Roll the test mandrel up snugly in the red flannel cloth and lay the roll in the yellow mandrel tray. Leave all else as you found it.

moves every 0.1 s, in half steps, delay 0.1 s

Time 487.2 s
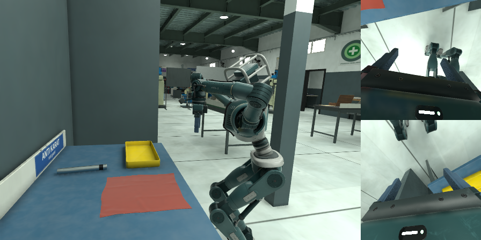C510 R524544603500600500485500401110e547500674 L523556521500600500515500599110e577508471

hold
R500496500 L500496500
R500484500e500484500 L500484500e500484500
R500468500e500466500 L500468500e500466500
R500454500e500456500 L500454500e500456500
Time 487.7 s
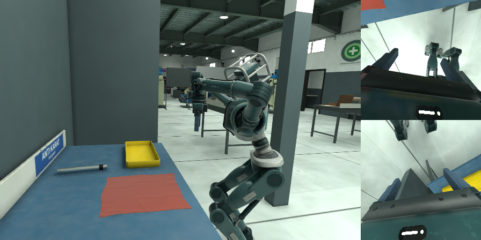C510 R524540603500600500485500401110e548497674 L522552521500600500515500599110e577504471

R500448500e502454498 L500448500e502452502
R500452500e502456498 L500452500e500454502
R500456500e500458500 L500456500e500458500
R500456500e500458500 L500458500e500458500
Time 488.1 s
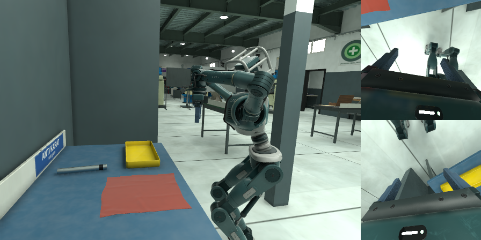C510 R524530604500600500485500401110e548487674 L523541521500600500515500599110e577494471

R500460500e500460500 L500460500e500460500
R500462500e500462500 L500462500e500462500
R500464500e500462500 L500464500e500462500
R500464500e498462500 L500464500e500462498
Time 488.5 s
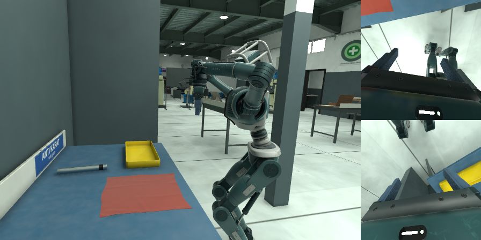C510 R524521603500600500485500401110e548478674 L522533521500600500515500599110e577486471

R500472500e498464502 L500472500e498466496
Re498478502 L500486500e498480498
L500498500
hold
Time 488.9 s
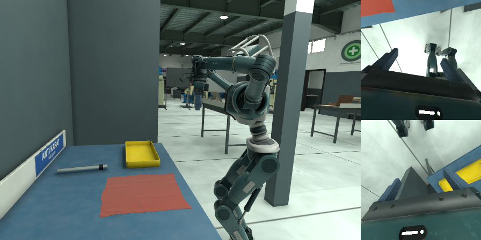C510 R524518603500600500485500401110e547474674 L523529521500600500516500599110e577481471

hold
hold
hold
B500501500
B501503501
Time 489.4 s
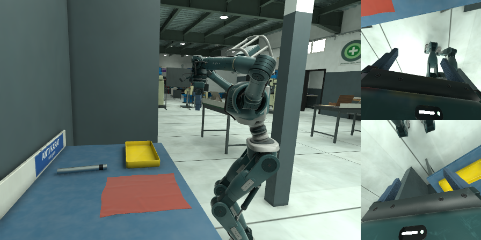C510 R524518603500600500485500401110e548474674 L522529521500600500515500599110e577481471

B502506503
B503509504
B504512505
B505515505
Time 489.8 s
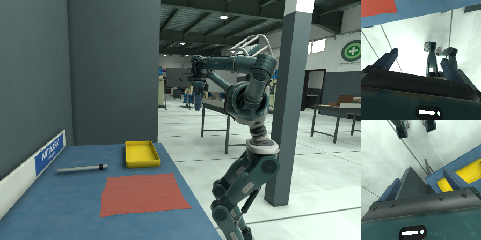C510 R522518599500600500486500401110e545474670 L522529516500600500514500599110e577481467

B506517506
B506519507
B507522509
B508524510
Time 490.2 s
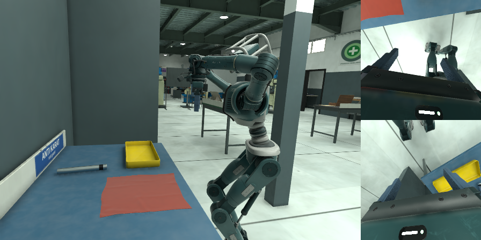C510 R518518590500600500488500401110e539474661 L519529507500600500512500599110e576481458

B508526510
B509528511
B510530512
B510532512
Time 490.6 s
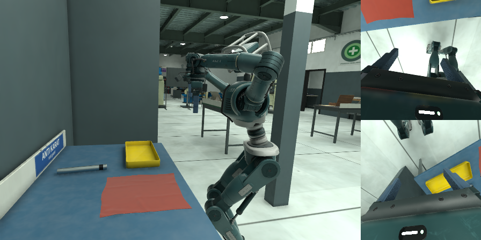C510 R513518575500600500492500400110e532474647 L517529492500600500509500600110e574481446

B510533513
B511535514
B512536514
B512537514
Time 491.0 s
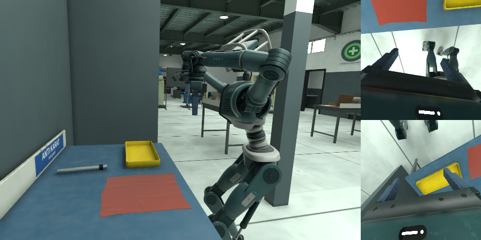C510 R507518557500600500496500400110e523474630 L514529475500600500505500600110e574481431

B512539515
B512539515
B513540516
B513540516
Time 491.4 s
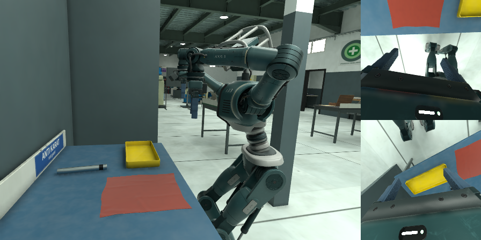C510 R501518537500600500500500400110e514474610 L512529454500600500500500600110e573481413

B513541516
B513541516
B513541516
B512540515
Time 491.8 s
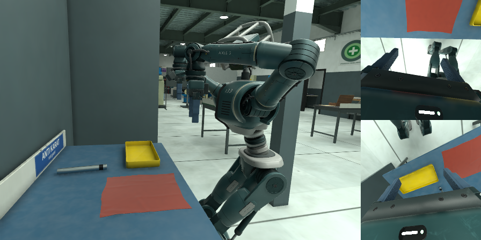C510 R496518515500600500505500400110e505474589 L511529433500600500496500600110e574481395

B512540515
B512539515
B512538515
B512537515
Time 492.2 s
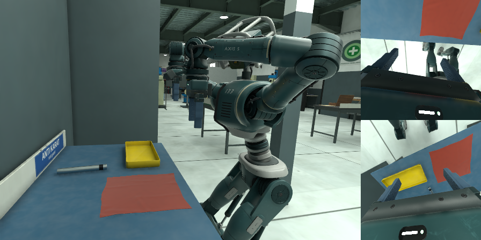C510 R492518493500600500510500400110e498474568 L511529413500600500491500600110e576481377

B512536514
B511535514
B511533513
B510532512
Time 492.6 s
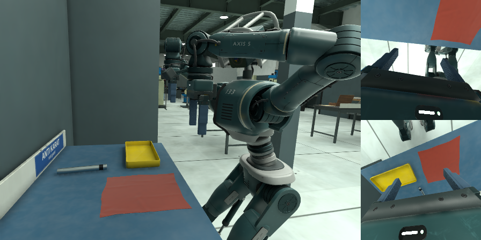C510 R489518474500600500514500401110e492474549 L511529394500600500487500599110e578481362

B510530511
B509528511
B508525510
B507523509
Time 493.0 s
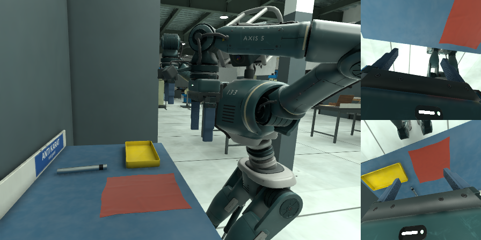C510 R488518459500600500517500401110e488474534 L512529380500600500484500599110e580481349

B507521508
B506519508
B505517507
B504514505
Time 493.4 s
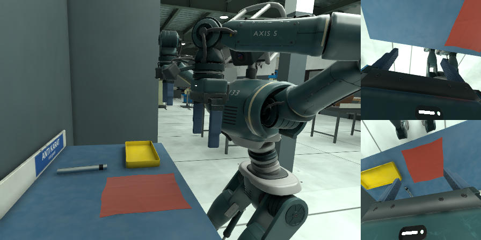C510 R487518448500600500519500402110e485474523 L513529370500600500481500598110e581481341

B504511504
B503508503
B502506503
hold
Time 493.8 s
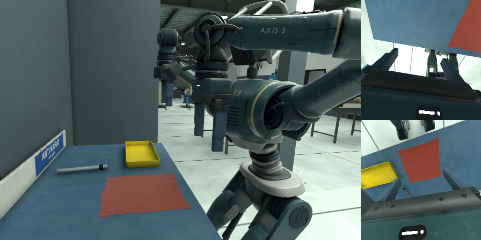C510 R486518443500600500520500402110e484474518 L514529365500600500480500598110e582481337

hold
hold
R486510508498514496490 L516510494500502500469
R474518513496528494500 L532520483
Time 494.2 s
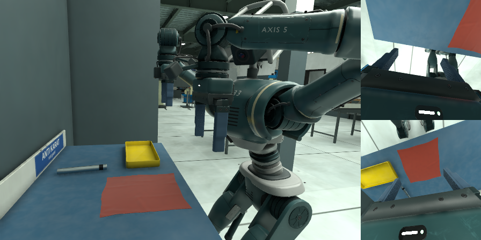C510 R486518444501600500517499401104e484474519 L515530365500600500481500598106e583483336

R468522515496534492500 L538524479500504500500
R468522515496536492500 L540524481500504500500
R468522515496534492490 L538526483500504500460e509608474
R470520513496532494500 L530524487500504498468e514562490
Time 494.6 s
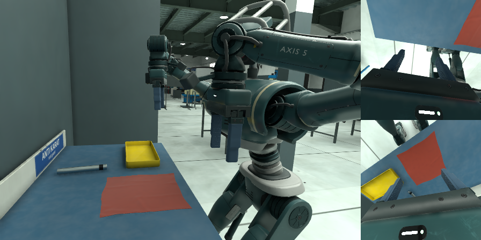C510 R479523447506600495491496401091e482478524 L523535361499600500484500599070e588503330

R472518513496530494500 L526520489498504498500e536498509
R474518515496528494500 L526518491498502500500e555462523
R474516513496526494500 L524518491500502500500e555456527
R474518511496526494500 L524518491500504500500e547462527
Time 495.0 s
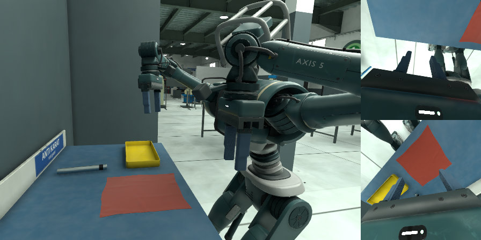C510 R473527450509599491470494405090e481481529 L528540359500600500487500599047e597499334

R472518513496530494490 L522518493500504500488e541472523
R454530521494548490500 L518526508500504500500
R433544530490570484481 L511536526500506500500
R423550534490578482500e499532546 L491538548500506500500
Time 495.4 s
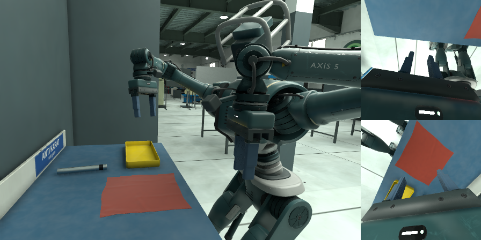C510 R463533454512598482437494422071e480486535 L532545361500600500490500600035e603495337

R425548534490574482500e501526540 L472534567500504498500
R435540528492566486495 L466528569502504498500
R451532521494550492500 L471522555
R460524517496540496500 L479516543e392640485
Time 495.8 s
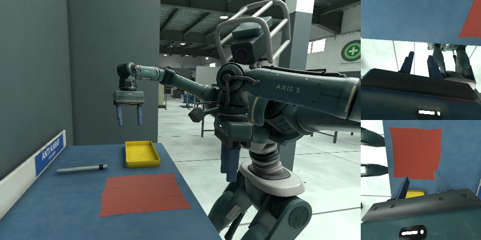C510 R449542460511595470408498461065e480491542 L525551374500600500493500600035e582516328

R464522515498536496500 L479514539e408594500
R464522517498534496500 L477512541500502500500e418556508
R454528521496544498500 L471518553e412538514
R431542532498566500500 L458526575502504500500e387532527
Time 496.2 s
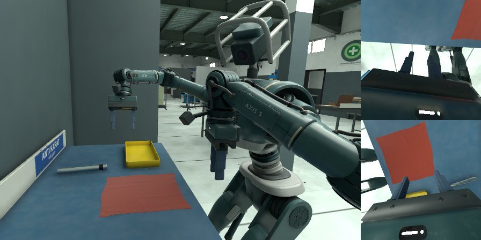C510 R441548464504594466401500489065e480493545 L520554383500600500494500600035e562532329

R413552540500582500500 L448530593e373518535
R407556544500588500500 L444532599500504498500e375496541
R407556548500590500500 L444532599500504500500e385478547
R407556548500590500500 L442532601502504500500e395466551
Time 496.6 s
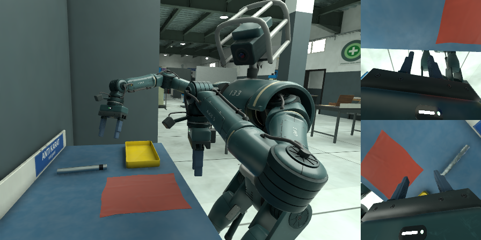C510 R422559473483594470413501550065e480494545 L509561403500600499497501600035e535532338

R409558548500590500500 L442532599504504500500e405464556
R409556548502590500500 L442532599502504502500e410480568
R427544540502572502500 L454526581502504502500e431500562
R462524521500538502500 L477514543
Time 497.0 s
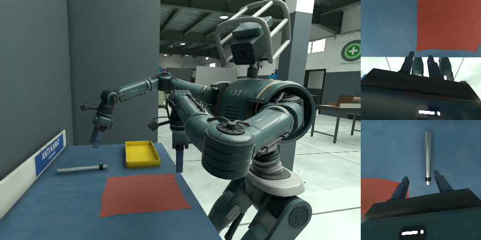C510 R403571483470594486458501591065e476498537 L497567423500600498500502600035e516528352

Re498510500 L494502510
hold
L500500500
R498500500
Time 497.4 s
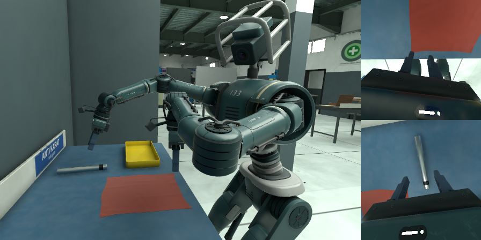C510 R402571483468594487463501593065e476499537 L497567425500600500501500600035e515528353

hold
hold
hold
R492530498
R484562496502500500500
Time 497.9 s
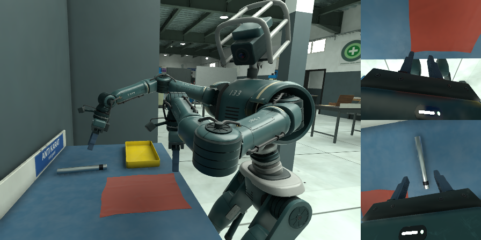C510 R402572483468594487463500593065e475500536 L497567425500600500501500600035e515528353

R480578494
R478574495500502500494
R482564494
R484554494500500502493
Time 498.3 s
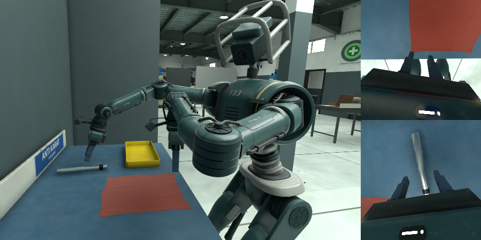C510 R398588482469594488464500593059e472511530 L497567425500600500501500600035e515528353

R488538496
R492526496
R494512498500500500500
R498504500
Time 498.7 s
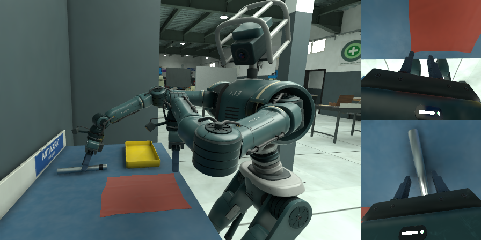C510 R395595481468594488463500593054e472516526 L497567425500600500501500600035e515528353

hold
hold
R500500500500500500460
R500500500500500500460
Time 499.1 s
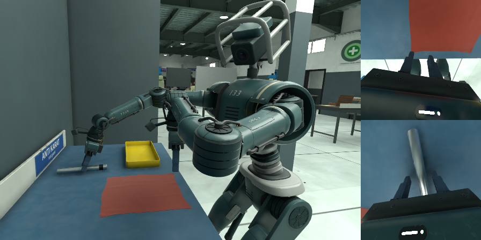C510 R395595481468594488463500593049e472516526 L497567425500600500501500600035e515528353

R500500500500500500460
hold
hold
hold
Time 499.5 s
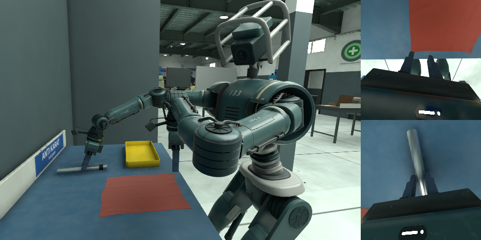C510 R395595482468594488463500593025e472516527 L497567425500600500501500600035e515528353

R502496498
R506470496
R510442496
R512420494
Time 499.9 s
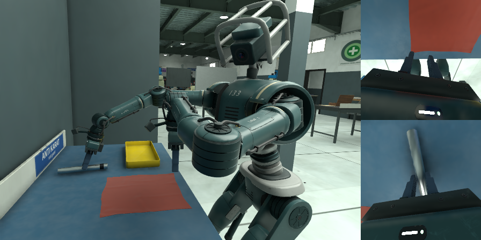C510 R396591481469594488463500593025e472512528 L496568425500600500501500600035e515528353

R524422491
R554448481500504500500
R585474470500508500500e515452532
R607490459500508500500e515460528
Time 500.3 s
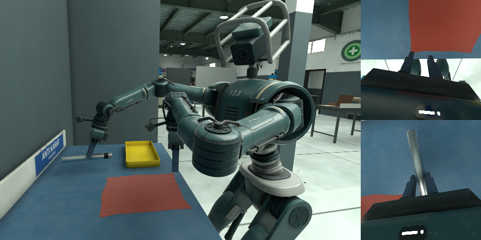C510 R408580477468594489466499594024e474501534 L497567425500600500501500600035e515528353

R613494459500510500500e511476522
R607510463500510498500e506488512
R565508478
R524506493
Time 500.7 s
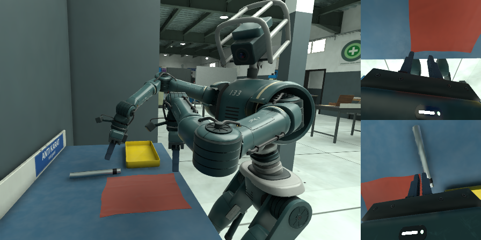C510 R428580470467594491472499596007e476497537 L497568424500600500501500600035e515528353

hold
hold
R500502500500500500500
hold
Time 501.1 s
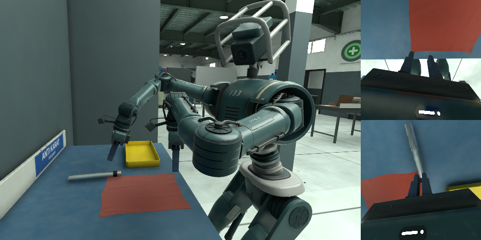C510 R428580470467594491472500596007e476497537 L497567425500600500501500600035e515528353

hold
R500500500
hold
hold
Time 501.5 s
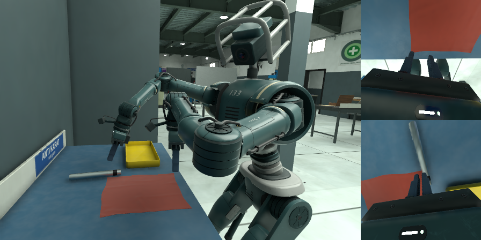C510 R428580470467594491472500596007e476497537 L497567425500600500501500600035e515528353

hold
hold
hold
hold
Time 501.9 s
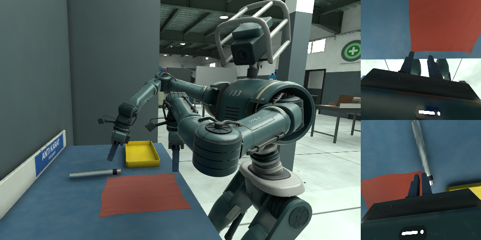C510 R428580470467594491472500596007e476497537 L497567425500600500501500600035e515528353

hold
hold
R470500501506496484529
R442500499511492466540
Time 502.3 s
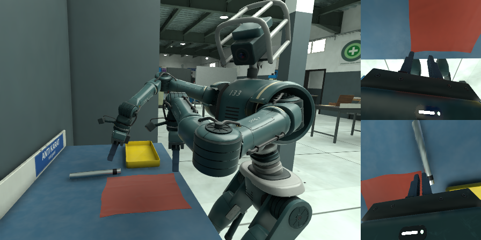C510 R426580470471595492471499596011e475498535 L497567425500600500501500600035e515528353

R440502497511490462540
R454502497509492470540
R458500499507492474535
R468498499506494480500
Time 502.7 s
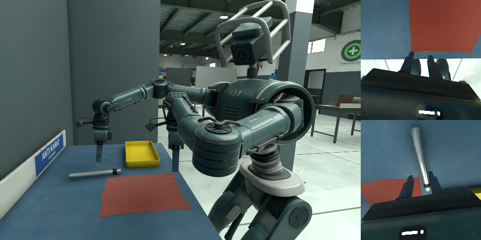C510 R414580470496600499465500593047e472508519 L497567425500600500501500600035e515528353

R484500500
hold
hold
hold
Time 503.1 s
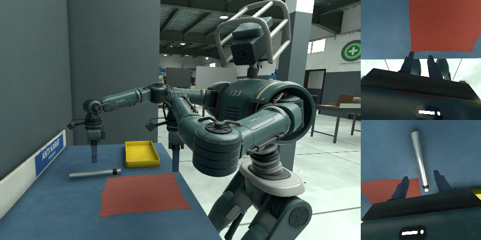C510 R413580470500600500463500593064e471510514 L497567425500600500501500600035e515528353

hold
R504530506498500508500
R508560510494498516495
R506568508494498512500
R500556502498500506495
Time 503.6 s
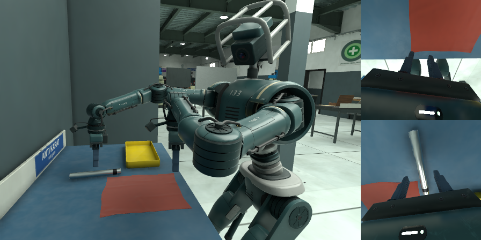C510 R414588471493600497463500593059e471512521 L497567425500600500501500600035e515528353

R498542500
R498528500
R498514500
hold
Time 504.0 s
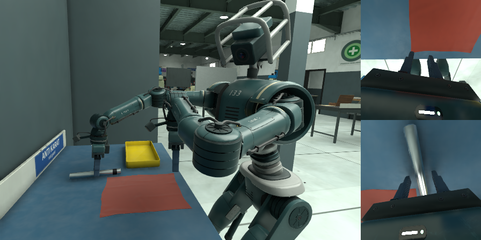C510 R413596471492600497463499593055e471516519 L497567425500600500501500600035e515528353

hold
hold
R500500500500500500460
R500500500500500500460
R500500500500500500460
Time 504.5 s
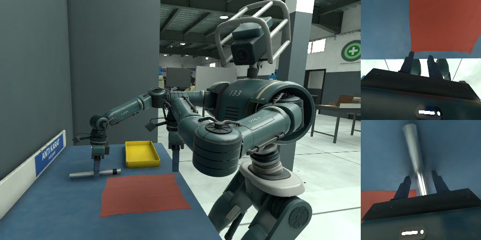C510 R413596471492600497463499593049e471516519 L497567425500600500501500600035e515528353

R500500500500500500464
hold
hold
R500496500
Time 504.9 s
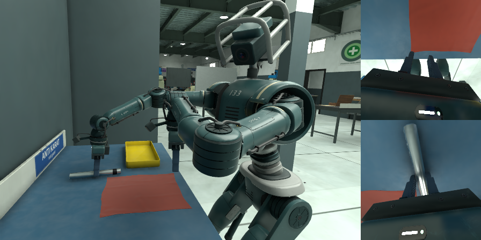C510 R413596471492600497463499593025e471516519 L497567425500600500501500600035e515528353

R504472500
R508446498
R512426496
R520426494
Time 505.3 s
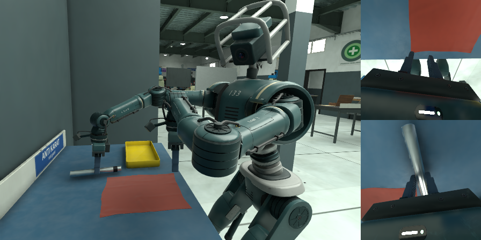C510 R414590471492600497463499593025e471511522 L497568425500600500501500600035e515528353

R544446487498504500500
R572468480500508500500e509454526
R593486476500512500500e511456524
R603490471500512500500e510460516
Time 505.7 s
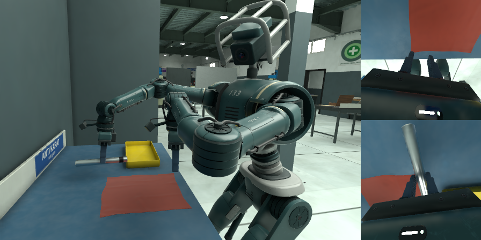C510 R426581468491600498467499594025e473501527 L497567425500600500501500600035e515528353

R609496469500512498500e510464510
R607496469500512498500
R603502471500512500500
R595510474500512500500
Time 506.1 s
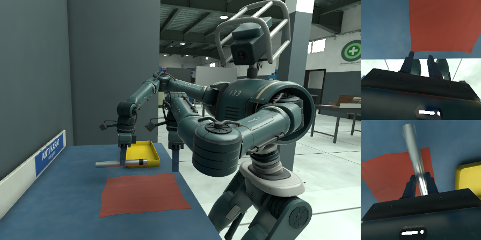C510 R448581462491600498476500597025e475495528 L497567425500600500501500600035e515528353

R577524478
R558536483
R532526491
hold
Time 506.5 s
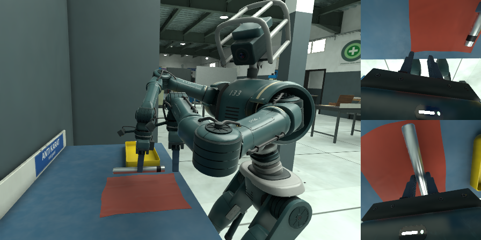C510 R464588457492600499480500598025e474496524 L497568424500600500501500600035e515528353

R500494500
hold
R500500500
R506522506
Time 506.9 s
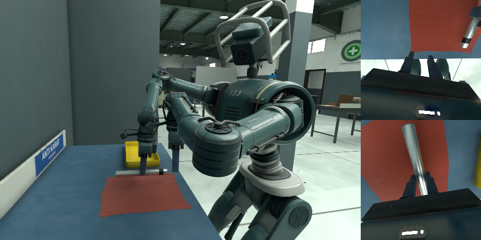C510 R464588457492600498480500598025e474496524 L497567425500600500501500600035e515528353

R510542512
R510540510e496516492
R504522504
R500506500
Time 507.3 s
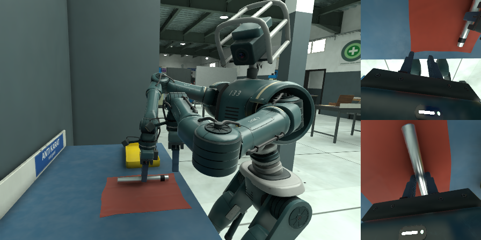C510 R465596459492600498480500598025e473499523 L497568425500600500501500600035e515528353

hold
hold
R500504500500500500511
R500502500 L500502506
R500500500 L495514536500496500500
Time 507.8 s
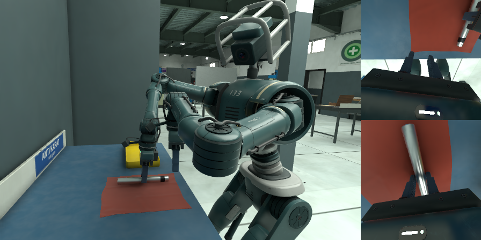C510 R465597459492600498480500598036e473500522 L497568425500600500501500600035e515528353

R500492500 L490528570498490500500
R500474502 L486534588498488498500
R496456504 L486534590498488498500
R472462511500498498500 L488534588498490500500
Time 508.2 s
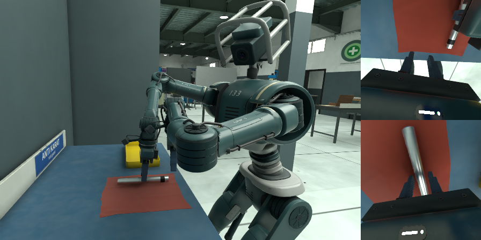C510 R465591459492600498480500598036e474497524 L494574442501600498493502600035e505532369

R446480519498498494500 L486536588498490500500
R427496526498500490500 L486536588498488500500
R419504530498500490500 L486534590498488500500
R423508528498500492500 L488534588500490500500
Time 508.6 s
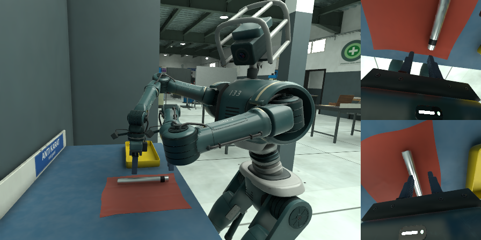C510 R451589464497600497479502598036e474500530 L491582461501600496485504599035e498536388

R435514522498500492500 L486534584500490502500
R454524513 L486536562500492502500
R474532505 L485538540
R488522500 L485538522
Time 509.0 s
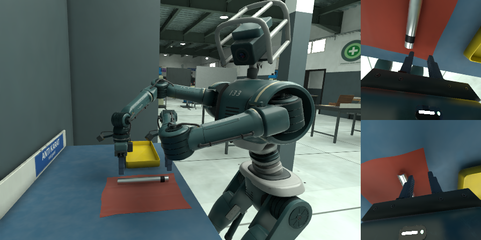C510 R440594467501600496479504598036e473507529 L488589475501600496479504598035e497540402

R496508498 L484534514e502508514
L490522508500500500500e500500508
hold
hold
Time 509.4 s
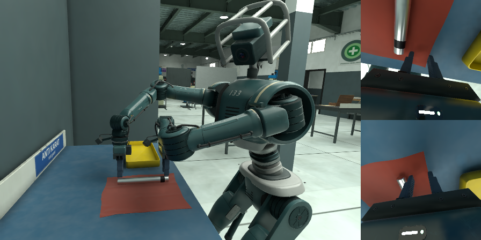C510 R440595467501600496479504598036e472508529 L486594477501600496479504598035e498541404

hold
R500504498 L500506498
R502512492 L502516494
R502516490 L502520494
R502518494 L502518496
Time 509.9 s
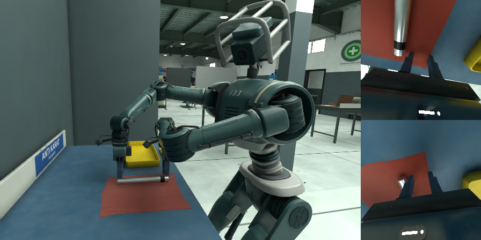C510 R440597466501600496479504598036e472509527 L486597476501600496479504598035e498542403

R500514500 L502514500
R500512500 L502514498
hold
hold
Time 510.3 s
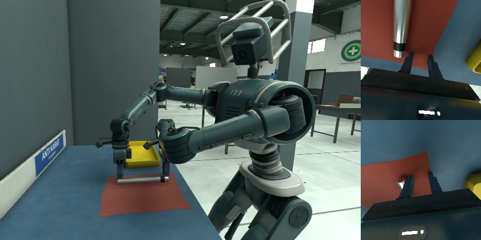C510 R440598465500600496479504598036e472510527 L486597476500600497479503598035e498542403

R500508500500500500491 L502512498498500498492
L502510498
R500508498498500500485 L502508496498500498488
R502508496 L502508494
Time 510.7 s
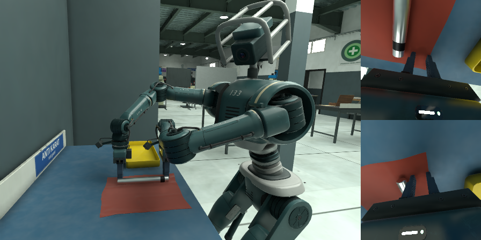C510 R440599466500600497479503598019e472510527 L486597476500600497479502598019e498542403

R502508496498500498491 L502508494498500498491
R502508496 L502508494
R502506496500500498495 L502508494498500498495
R502508496500500500495 L502508494498500498495
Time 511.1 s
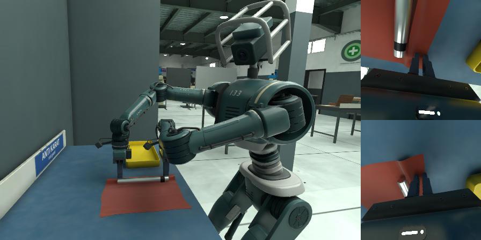C510 R440599465501600496479504598000e472510526 L487597476500600497480503598001e498543402

R502508496 L502508494
hold
L500506496
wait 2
R500508498500500498513 L500506498498500498512
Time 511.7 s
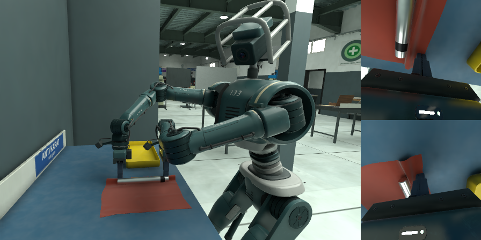C510 R440599464500600496479503598000e472510526 L487597475500600497480503598001e498542402

R500506500 L500506500
R500506504500500500519 L500506502500500500517
L500506504
R498508508500500500508 L500506504500500498508
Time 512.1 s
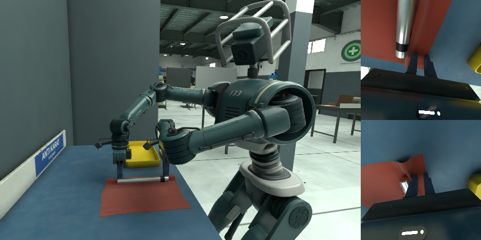C510 R440599464500600496479504598021e472510526 L487597475500600497480503598020e498542402

L500506504
R500508506 L500508504
hold
L500508502500500500500
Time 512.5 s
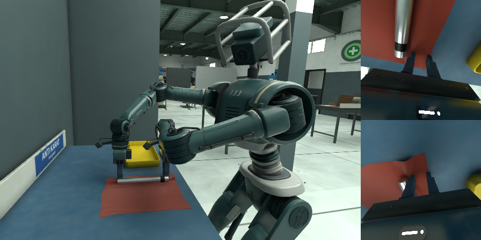C510 R440598465500600496479504598028e472510526 L486597476500600497480503598028e498542402

R500510504504500500500 L500510500502500500500
R500512502506500500500 L500510500506500500500
R500510502 L500508500
hold
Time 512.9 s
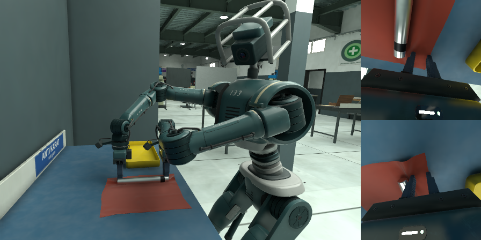C510 R440599465500600499479501598028e472510525 L486597476500600500479500598028e499543401

hold
hold
R500510502502500500500
hold
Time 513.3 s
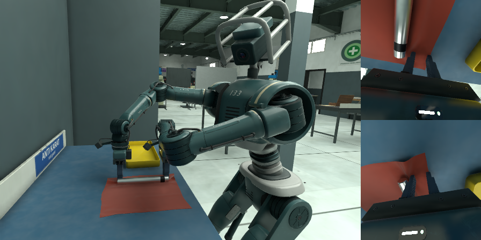C510 R440599465499600500479500598028e472510524 L486597476500600499480500598028e499543401

L500510500
hold
R500512502
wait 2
R500510502500500500493 L502508500500500498492
L502508498
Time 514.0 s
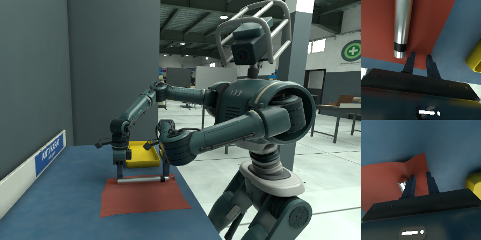C510 R440599465499600500479500598025e472509524 L486597476500600499479501598024e499543401

R500510500500500498490 L502508496498500500490
R502510498
R502510498500500500496 L500508496500500498496
R502510496
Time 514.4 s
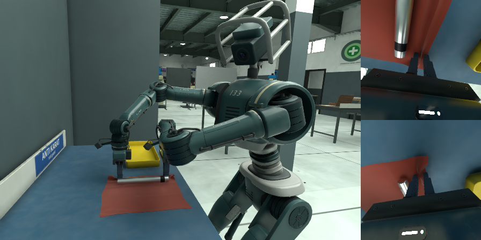C510 R440599465499600500479499598011e472509524 L487597475499600499480501598011e499543401

R502510496500500500496 L502510494500500498497
L502508494
R502510498500500498495 L502508494498500498495
hold
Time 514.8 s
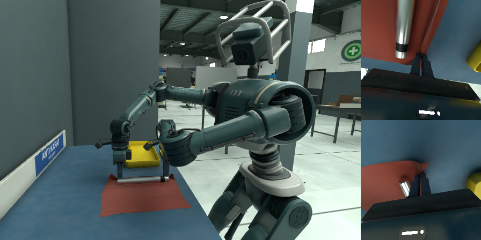C510 R440599464499600501479499598002e472510523 L487597475500600499480501598002e499543400

R502510498 L500510496
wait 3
R502502498 L502502494500498498500
R504494494 L502494492
R504486490 L502482490
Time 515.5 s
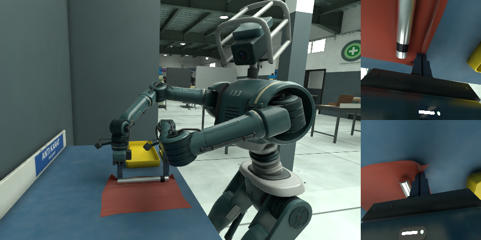C510 R441599464500600500479499598002e472509523 L487597474500600499479501598001e499543399

R504478488 L502474488
R502476486 L504474486
R502478484 L504478482
R504482480 L503480478
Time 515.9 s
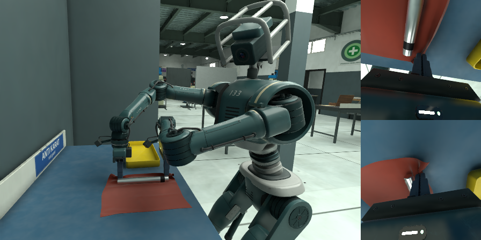C510 R441594461500600500479500598002e472507522 L488592471500600499479501598001e498541396

R505486476 L505484474
R507490472 L507488470
R507492468 L507494464
R507496464 L509500460
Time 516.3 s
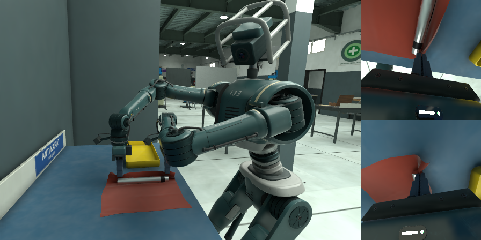C510 R442591455500600501479499598002e472506517 L489589465500600500479501598001e499540389

R507502464 L509504460
R507506466 L509508464
R507508470 L507510470
R505508476 L505508476
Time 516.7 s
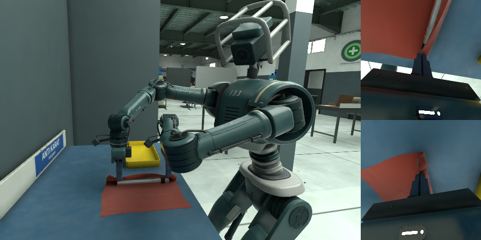C510 R444591448500600501479499598002e472508511 L491590457500600500479501598001e502541382

R504504480498500500512 L504504480500500500512
R504502482 L504502484
R504502484500500500519 L504502484500500500514
R504502480 L504502480
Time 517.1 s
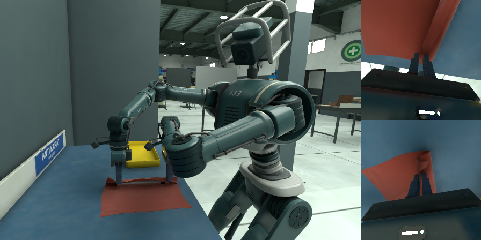C510 R445592444500600500479500598017e472509508 L491591453500600500479500598018e503541378

R505502476 L505502476e507492476
R507500470 L507498470
R507494468496500500517 L507490462
R509484472482498496500 L513470440
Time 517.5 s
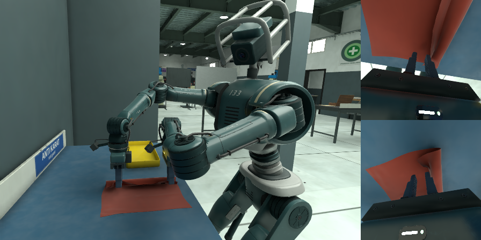C510 R446592438500600500479500598027e473510503 L493591447500600500479500598022e505540371

R514474482464500493526 L516450418
R522466489456500491500 L516444404
R528462493454500491526 L510450398
R534462497454500489500 L503462390500500500500
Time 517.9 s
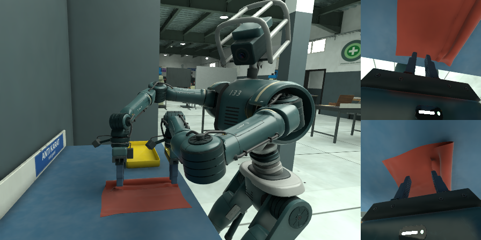C510 R450586434505597475479526594062e471510518 L496581429500600500479500598022e516533354

R538462503454500489526 L495474384
R542462507454500491500 L493480380
R544464511456500491527 L493480380498500500500e590470436
R542466513456500489500 L491480380e589466446
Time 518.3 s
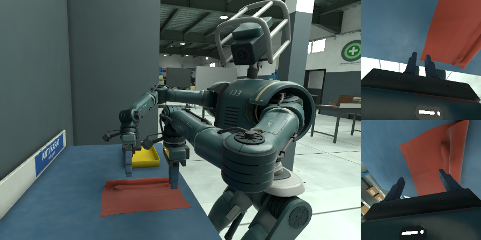C510 R458578435511582444483557580096e474515538 L495575405501600500479500598022e535528337

R540470517454498489500e530548579 L491482382
R535482523454498489500e538562577 L491482382
R529492529454500491500e548578575 L491480380
R521502532456500491500 L491480380
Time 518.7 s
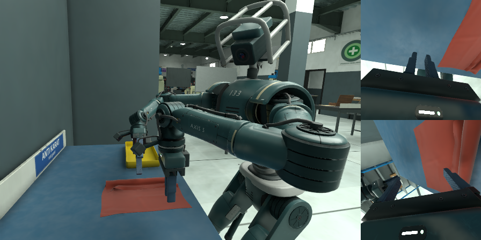C510 R467573439517558420488582556110e482528555 L493571379501600500479500598022e552522330

R513506530456500489500 L493482390498500502500
R505510528454498489500 L496488430
R499516526456500491500
R496520516472500495500
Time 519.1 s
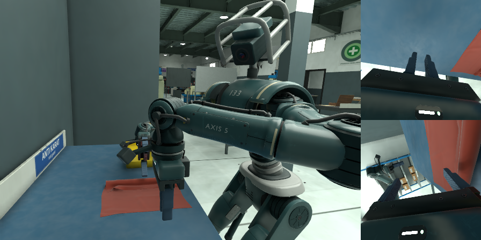C510 R469574445520527406494596527110e494547563 L492568361500600500479500598022e560521328

R498520504
R500512498
hold
hold
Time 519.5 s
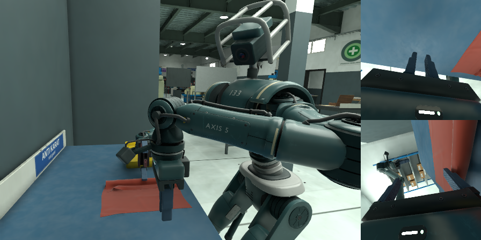C510 R468576447521519404496598518110e496551563 L492568361500600500479500598022e560521328

hold
hold
R500510500
R500512498502502498500
R502512490
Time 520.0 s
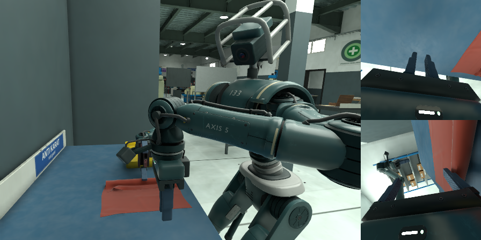C510 R468576447520519404496598518109e496551563 L492568361500600500479501598022e560521328

R506512480
R511514460
R513516444
R514516432
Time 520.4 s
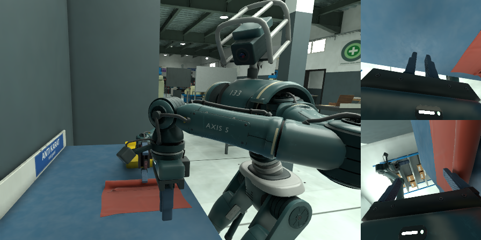C510 R470577439520519404496598519109e493552558 L492568361500600499479501598022e560521328

R516516428
R516516424
R516516424
R514514430
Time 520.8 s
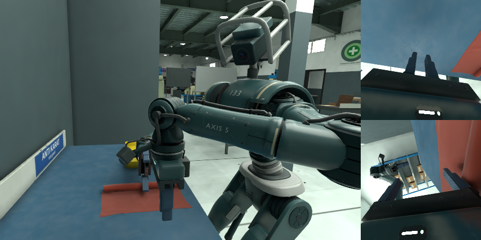C510 R473578423520520404496598519109e487555546 L492568361500600499479501598022e560521328

R514512438
R511510456
R507508472
R504508486
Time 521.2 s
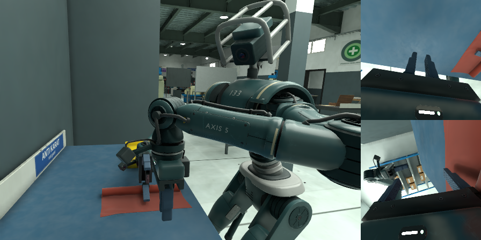C510 R475579414520520404496598520109e484555538 L492568361500600499479501598022e560521328

hold
hold
hold
R500494504
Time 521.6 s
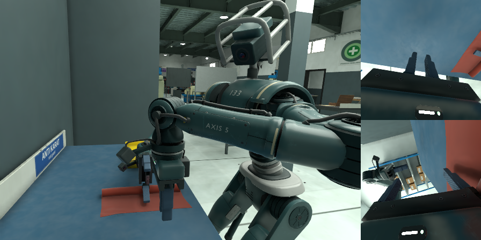C510 R475579413520520404496598520109e484555537 L492568361500600500479501598022e560521328

R498482512496498500500
R493476538
R488480564
R486488576498500500500 L500500500
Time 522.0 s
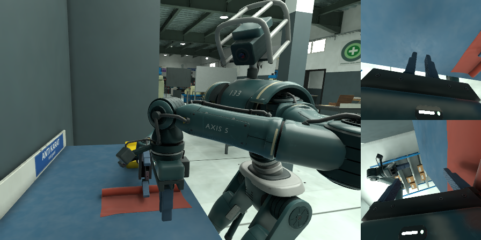C510 R474575421520519404496598519110e486554544 L492568361500600500479500598022e560521328

R488498572
R491508548
R495514522
R498512506
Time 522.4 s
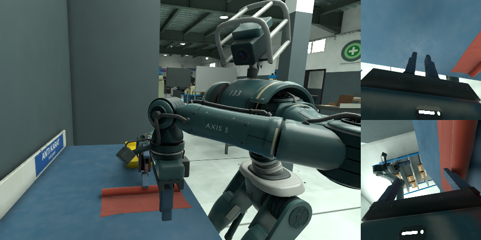C510 R472576431521518404496598518109e490554552 L492568361500600500479500598022e560521328

hold
hold
hold
R500510498
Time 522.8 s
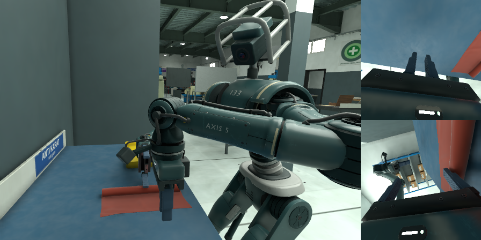C510 R472576432521518404496598517109e490554553 L492568361500600500479501598022e560521328

R500512498502502500500
R500514494504502500500
R502514488
R505512472
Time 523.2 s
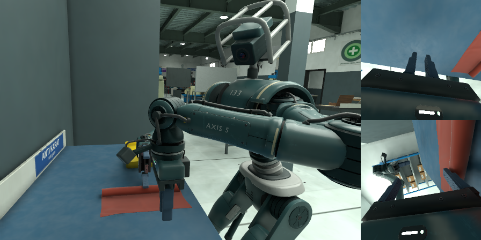C510 R472576430520519404496598518109e490554552 L492568361500600499479501598022e560521328

R509512456
R511514442
R512516432
R514516428
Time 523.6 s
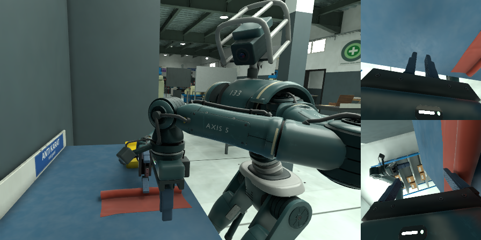C510 R474577419520519404496598519109e486555543 L492568361500600499479501598022e560521328

R514514428
R514512432500500498500
R514512438
R513512448
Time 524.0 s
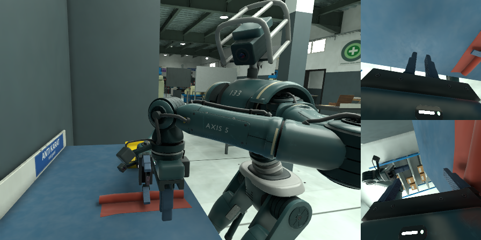C510 R477578405520520404496598519109e482555530 L492568361500600499479501598022e560521328

R507510464
R506508480
hold
hold
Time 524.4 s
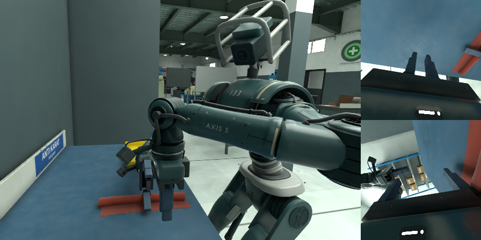C510 R478578400520520404496598520109e482556526 L492568361500600499479501598022e560521328

R500506498
hold
hold
hold
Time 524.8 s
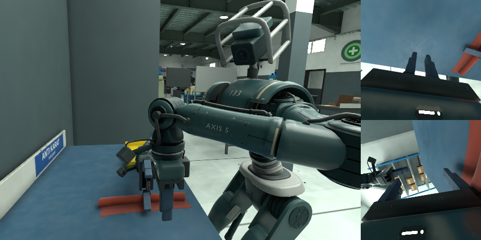C510 R478578400520520404496598520109e482555525 L492568361500600500479501598022e560521328

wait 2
R500494504
R500482510496500500500
R495478530
R489482552
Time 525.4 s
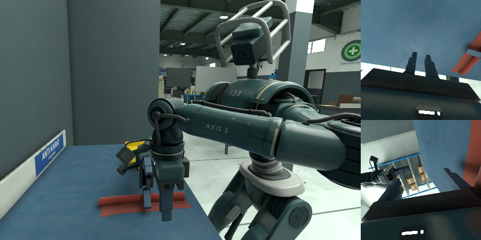C510 R478576403520519404496598518110e482555529 L492568361500600500479500598022e560521328

R488490564
R490498562
R491508540
R496516518
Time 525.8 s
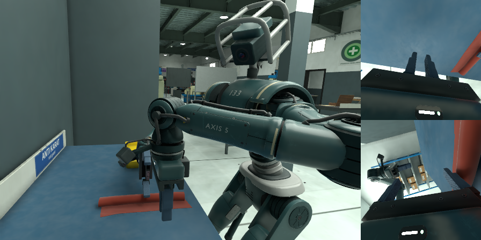C510 R475575415520519404496598518110e484554540 L492568361500600500479500598022e560521328

R498512504
R500508502
hold
hold
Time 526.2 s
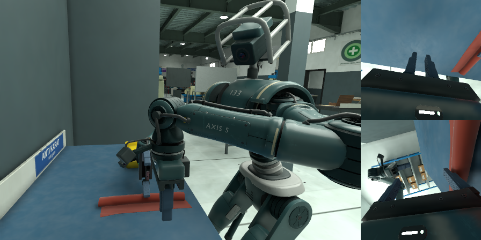C510 R475576415520518404496598517109e485555540 L492568361500600500479501598022e560521328

hold
R500512500502500500500
R500514498504500500500
R502514492
R504514486
R505514472
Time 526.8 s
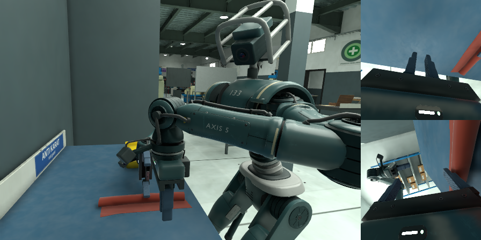C510 R475576414520519404496598518109e484555539 L492568361500600499479501598022e560521328

R509514456
R511516444
R513516442
R513514440
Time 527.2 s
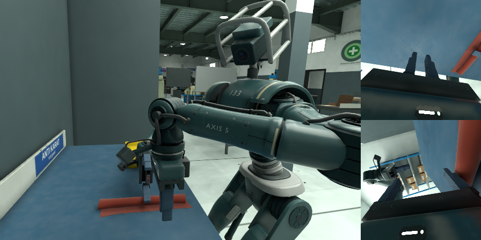C510 R477577405520519404496598519109e482555529 L492568361500600499479501598022e560521328

R513514440
R513514444
R511514450
R509510464
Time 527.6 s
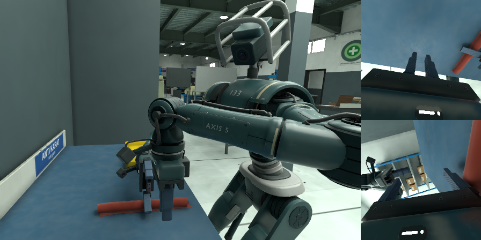C510 R480578393520520404496598519109e481555518 L492568361500600499479501598022e560521328

R505510478
R504508488
R502508494
hold
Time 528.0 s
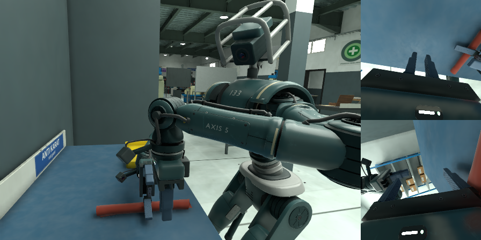C510 R481578389520520404496598520109e481555515 L492568361500600499479501598022e560521328

hold
R502492502518500504500
R502478506536500507488e444360485
R498476514544500509500e451318469
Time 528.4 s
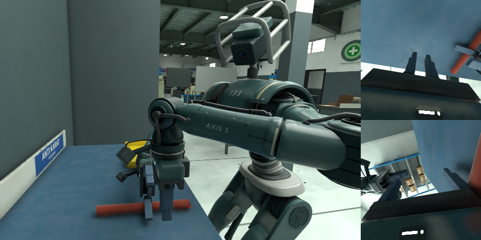C510 R481577389520530407494596529110e475540513 L492568361500600499479501598022e560521328

R499494526550500509477e475312455
R491502534554500511500e503320444
R491506536556500513483e523350439
R493508538556500513500
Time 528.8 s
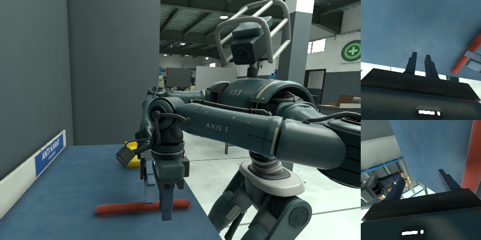C510 R480576395516563424487578562081e474504502 L492568361500600499479501598022e560521328

R493506538556500513492
R493508536554500511500
R493510530552500511500
R495514528550500509500e533480443
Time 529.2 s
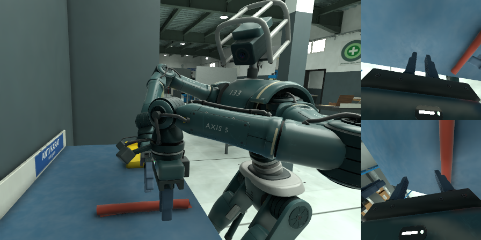C510 R478577403509589455482546587069e482488489 L492568361500600499479501598022e560521328

R497516526548500509495e521506449
R497518524546500509500e515522454
R497518522546500509500e515532452
R496512516532500507500e509528466
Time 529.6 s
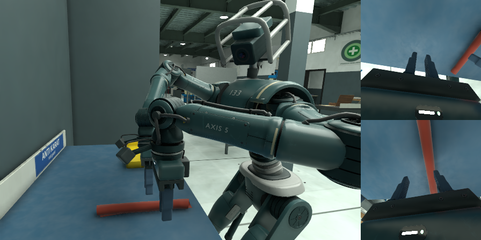C510 R477581408503599489480511597064e486491479 L492568361500600499479501598022e560521328

R498506508514500504500
hold
hold
R498530504e488526504
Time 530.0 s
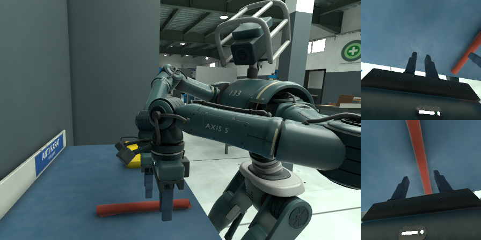C510 R476582410500600499480501598064e487493477 L492568361500600499479501598022e560521328

R496560510e478552507
R496566508502502500500e480560506
R498554502500502500494e486554500
R502540500500500500500e490542504
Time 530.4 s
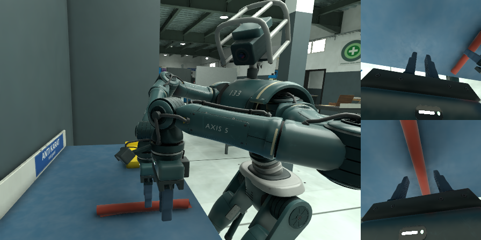C510 R476593411500600500480500598063e483505478 L492568361500600500479501598022e560521328

R500526500e494528504
R498512500e498512502
R500504500e498506502
Re500498502
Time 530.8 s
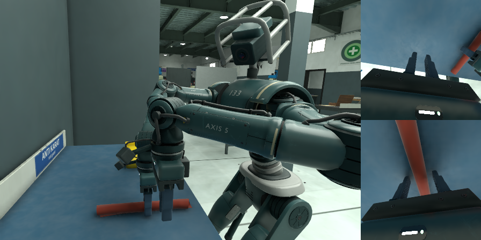C510 R476598411500600500480500598058e482509478 L492568361500600500479501598022e560521328

hold
hold
R500500500500500500460
R500500500500500500460
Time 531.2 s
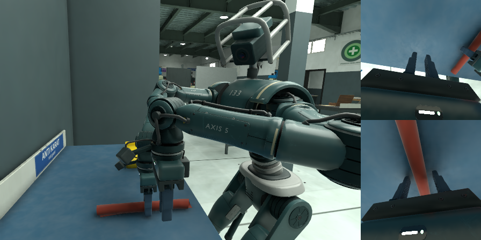C510 R476598411500600500480500598057e482508478 L492568361500600500479501598022e560521328

R500500500500500500460
R500500500500500500465
hold
hold
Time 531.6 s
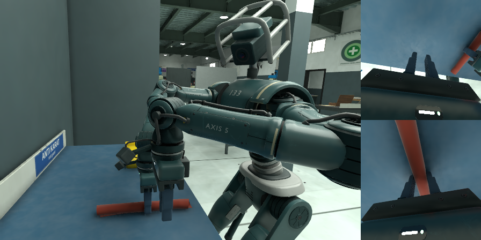C510 R476598412500600500480500598028e482508478 L492568361500600500479501598022e560521328

R500498498
R500484500e494504506
R500468500e492496514
R500452500e494482516
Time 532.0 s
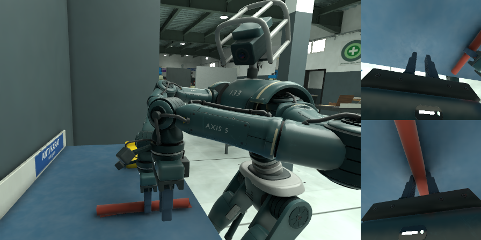C510 R476596411500600500480500598028e481508480 L492568361500600500479500598022e560521328

R500440498e496476512
R500456500e498480508
R500480500e500490502
Re502494498
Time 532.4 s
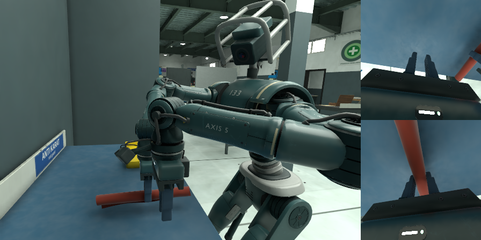C510 R476588411500600500480500598028e481505482 L492568361500600500479500598022e560521328

hold
R500494500
hold
hold
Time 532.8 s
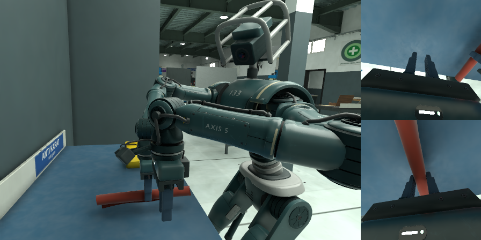C510 R476588411500600500480500598028e481505481 L492568361500600500479500598022e560521328

hold
hold
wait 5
R493474538500486500500
R486456574500472500500
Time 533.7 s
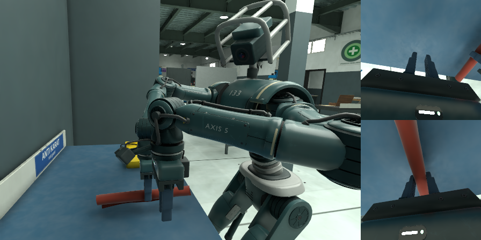C510 R476587412501600500479500598028e480503484 L492568361500600500479500598022e560521328

R478450597500466502500
R482460600500462500500
R483472606500458500500
R483484614500456500500
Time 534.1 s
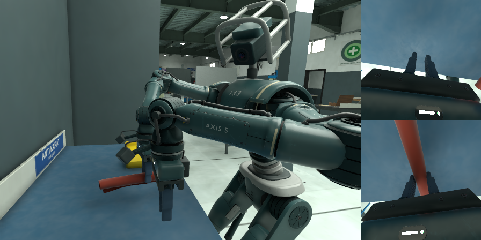C510 R472579432500600500454500589028e475496505 L492568361500600500479500598022e560521328

R483492620502456500500
R485496620502456500500
R485496620500454500500e515496614
R483494618500454500500e523500611
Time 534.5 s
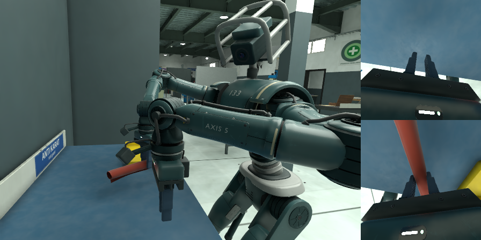C510 R468578458500600500427500569028e476494530 L492568361500600500479500598022e560521328

R483496620502454500500e531504609
R483496620502454500500e541506611
R485496620500454500500e549512605
R485494620500454500500e556514601
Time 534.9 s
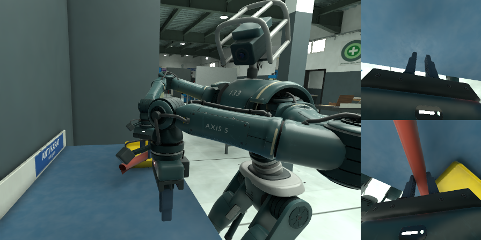C510 R464578483499600500409500541027e484496554 L492568361500600500479500598022e560521328

R485494620500454500500e562518593
R483496618502454500500e566536590
R483496618502454500500e570544582
R485496620502454500500e574538572
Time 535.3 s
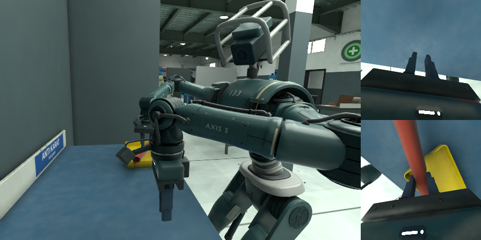C510 R460578509500600500400500508027e498503575 L492568361500600500479500598022e560521328

R485496618500454500500e571530558
R485502612500458500500
R486516598502472500500
R490526578
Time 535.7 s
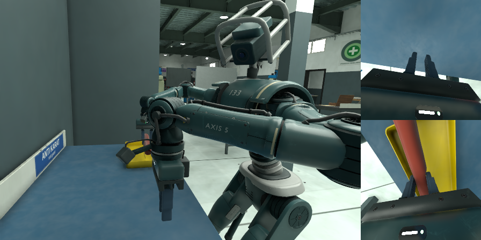C510 R457579534500600499403500477027e512510585 L492568361500600500479500598022e560521328

R495518542
R498504514
hold
hold
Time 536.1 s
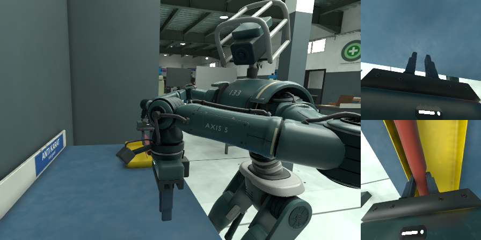C510 R456583542500600501403500475027e514512587 L492568361500600500479501598022e560521328

R500494498
hold
R500492498
R500492496
hold
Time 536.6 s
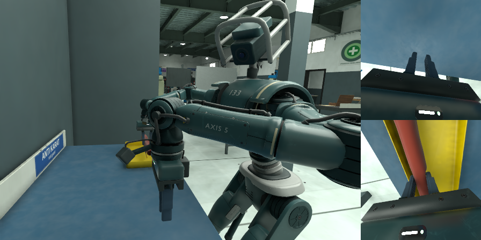C510 R456583542500600501403500475027e514511587 L492568361500600499479501598022e560521328

hold
hold
hold
R496518490
R492540482
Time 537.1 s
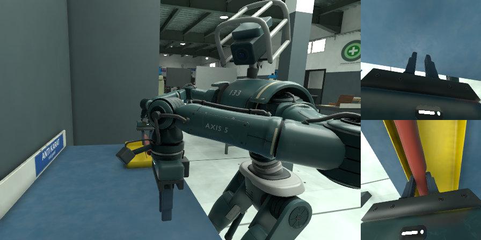C510 R455585541500600500403500475027e513511586 L492568361500600499479501598022e560521328

R486548480500502500500
R480538484
R476528489
R476520491
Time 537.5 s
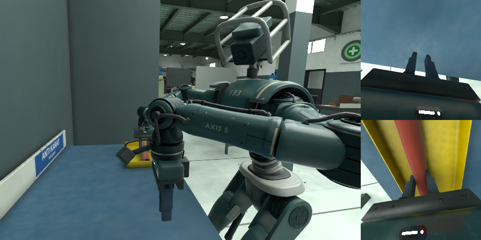C510 R452595538500600501403500476027e506512582 L492568361500600499479501598022e560521328

R482514494
R490508496
hold
hold
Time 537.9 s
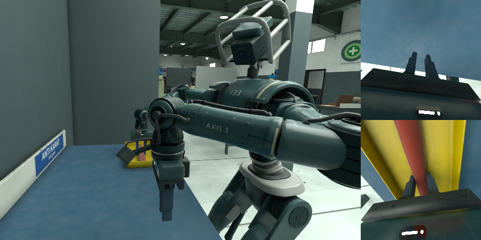C510 R449596537500600500403500476027e503512580 L492568361500600500479500598022e560521328

hold
R500508502500500500517
R500506502500500500527
R502504502
R502496500500500500520
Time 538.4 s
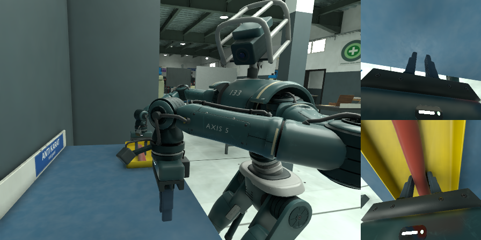C510 R449597537499600500403500476043e503512580 L492568361500600500479501598022e560521328

R502482500
R500466500500500500511
R502440500
R506418502500500500511
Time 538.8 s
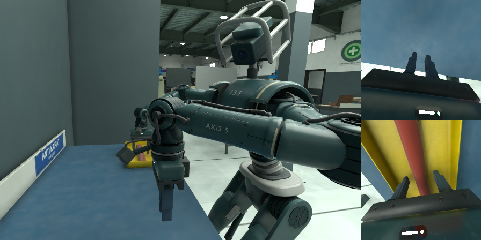C510 R449592537499600500403499476068e505511581 L492568361500600500479501598022e560521328

R518410504
R530414507500500498513
R542418509
R546426509
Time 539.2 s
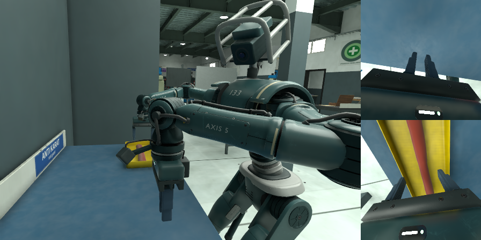C510 R453573538499600500403499476090e513510586 L492568361500600500479500598022e560521328

R532454505
hold
hold
hold
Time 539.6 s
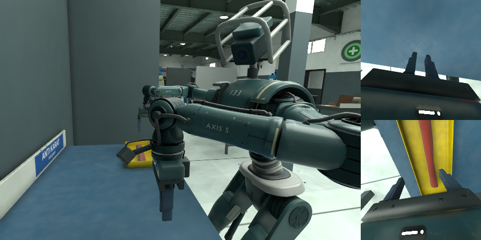C510 R459565539499600500403500476090e517510588 L492568361500600500479500598022e560521328

hold
hold
R500502502
hold
hold
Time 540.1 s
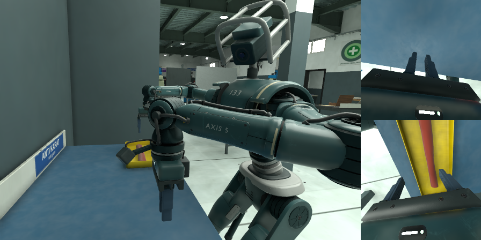C510 R459565539500600500403500476090e517510588 L492568361500600500479501598022e560521328

hold
hold
hold
hold
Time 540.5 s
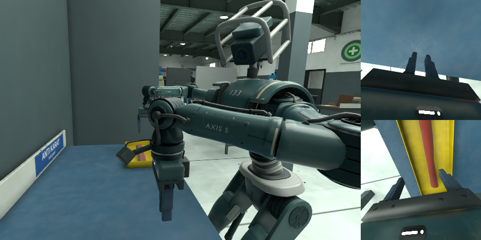C510 R459565539500600500403500476090e517510588 L492568361500600500479501598022e560521328

hold
hold
hold
hold
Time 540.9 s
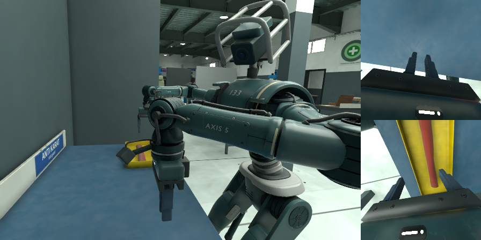C510 R459565539500600500403500476090e517510588 L492568361500600500479501598022e560521328

done
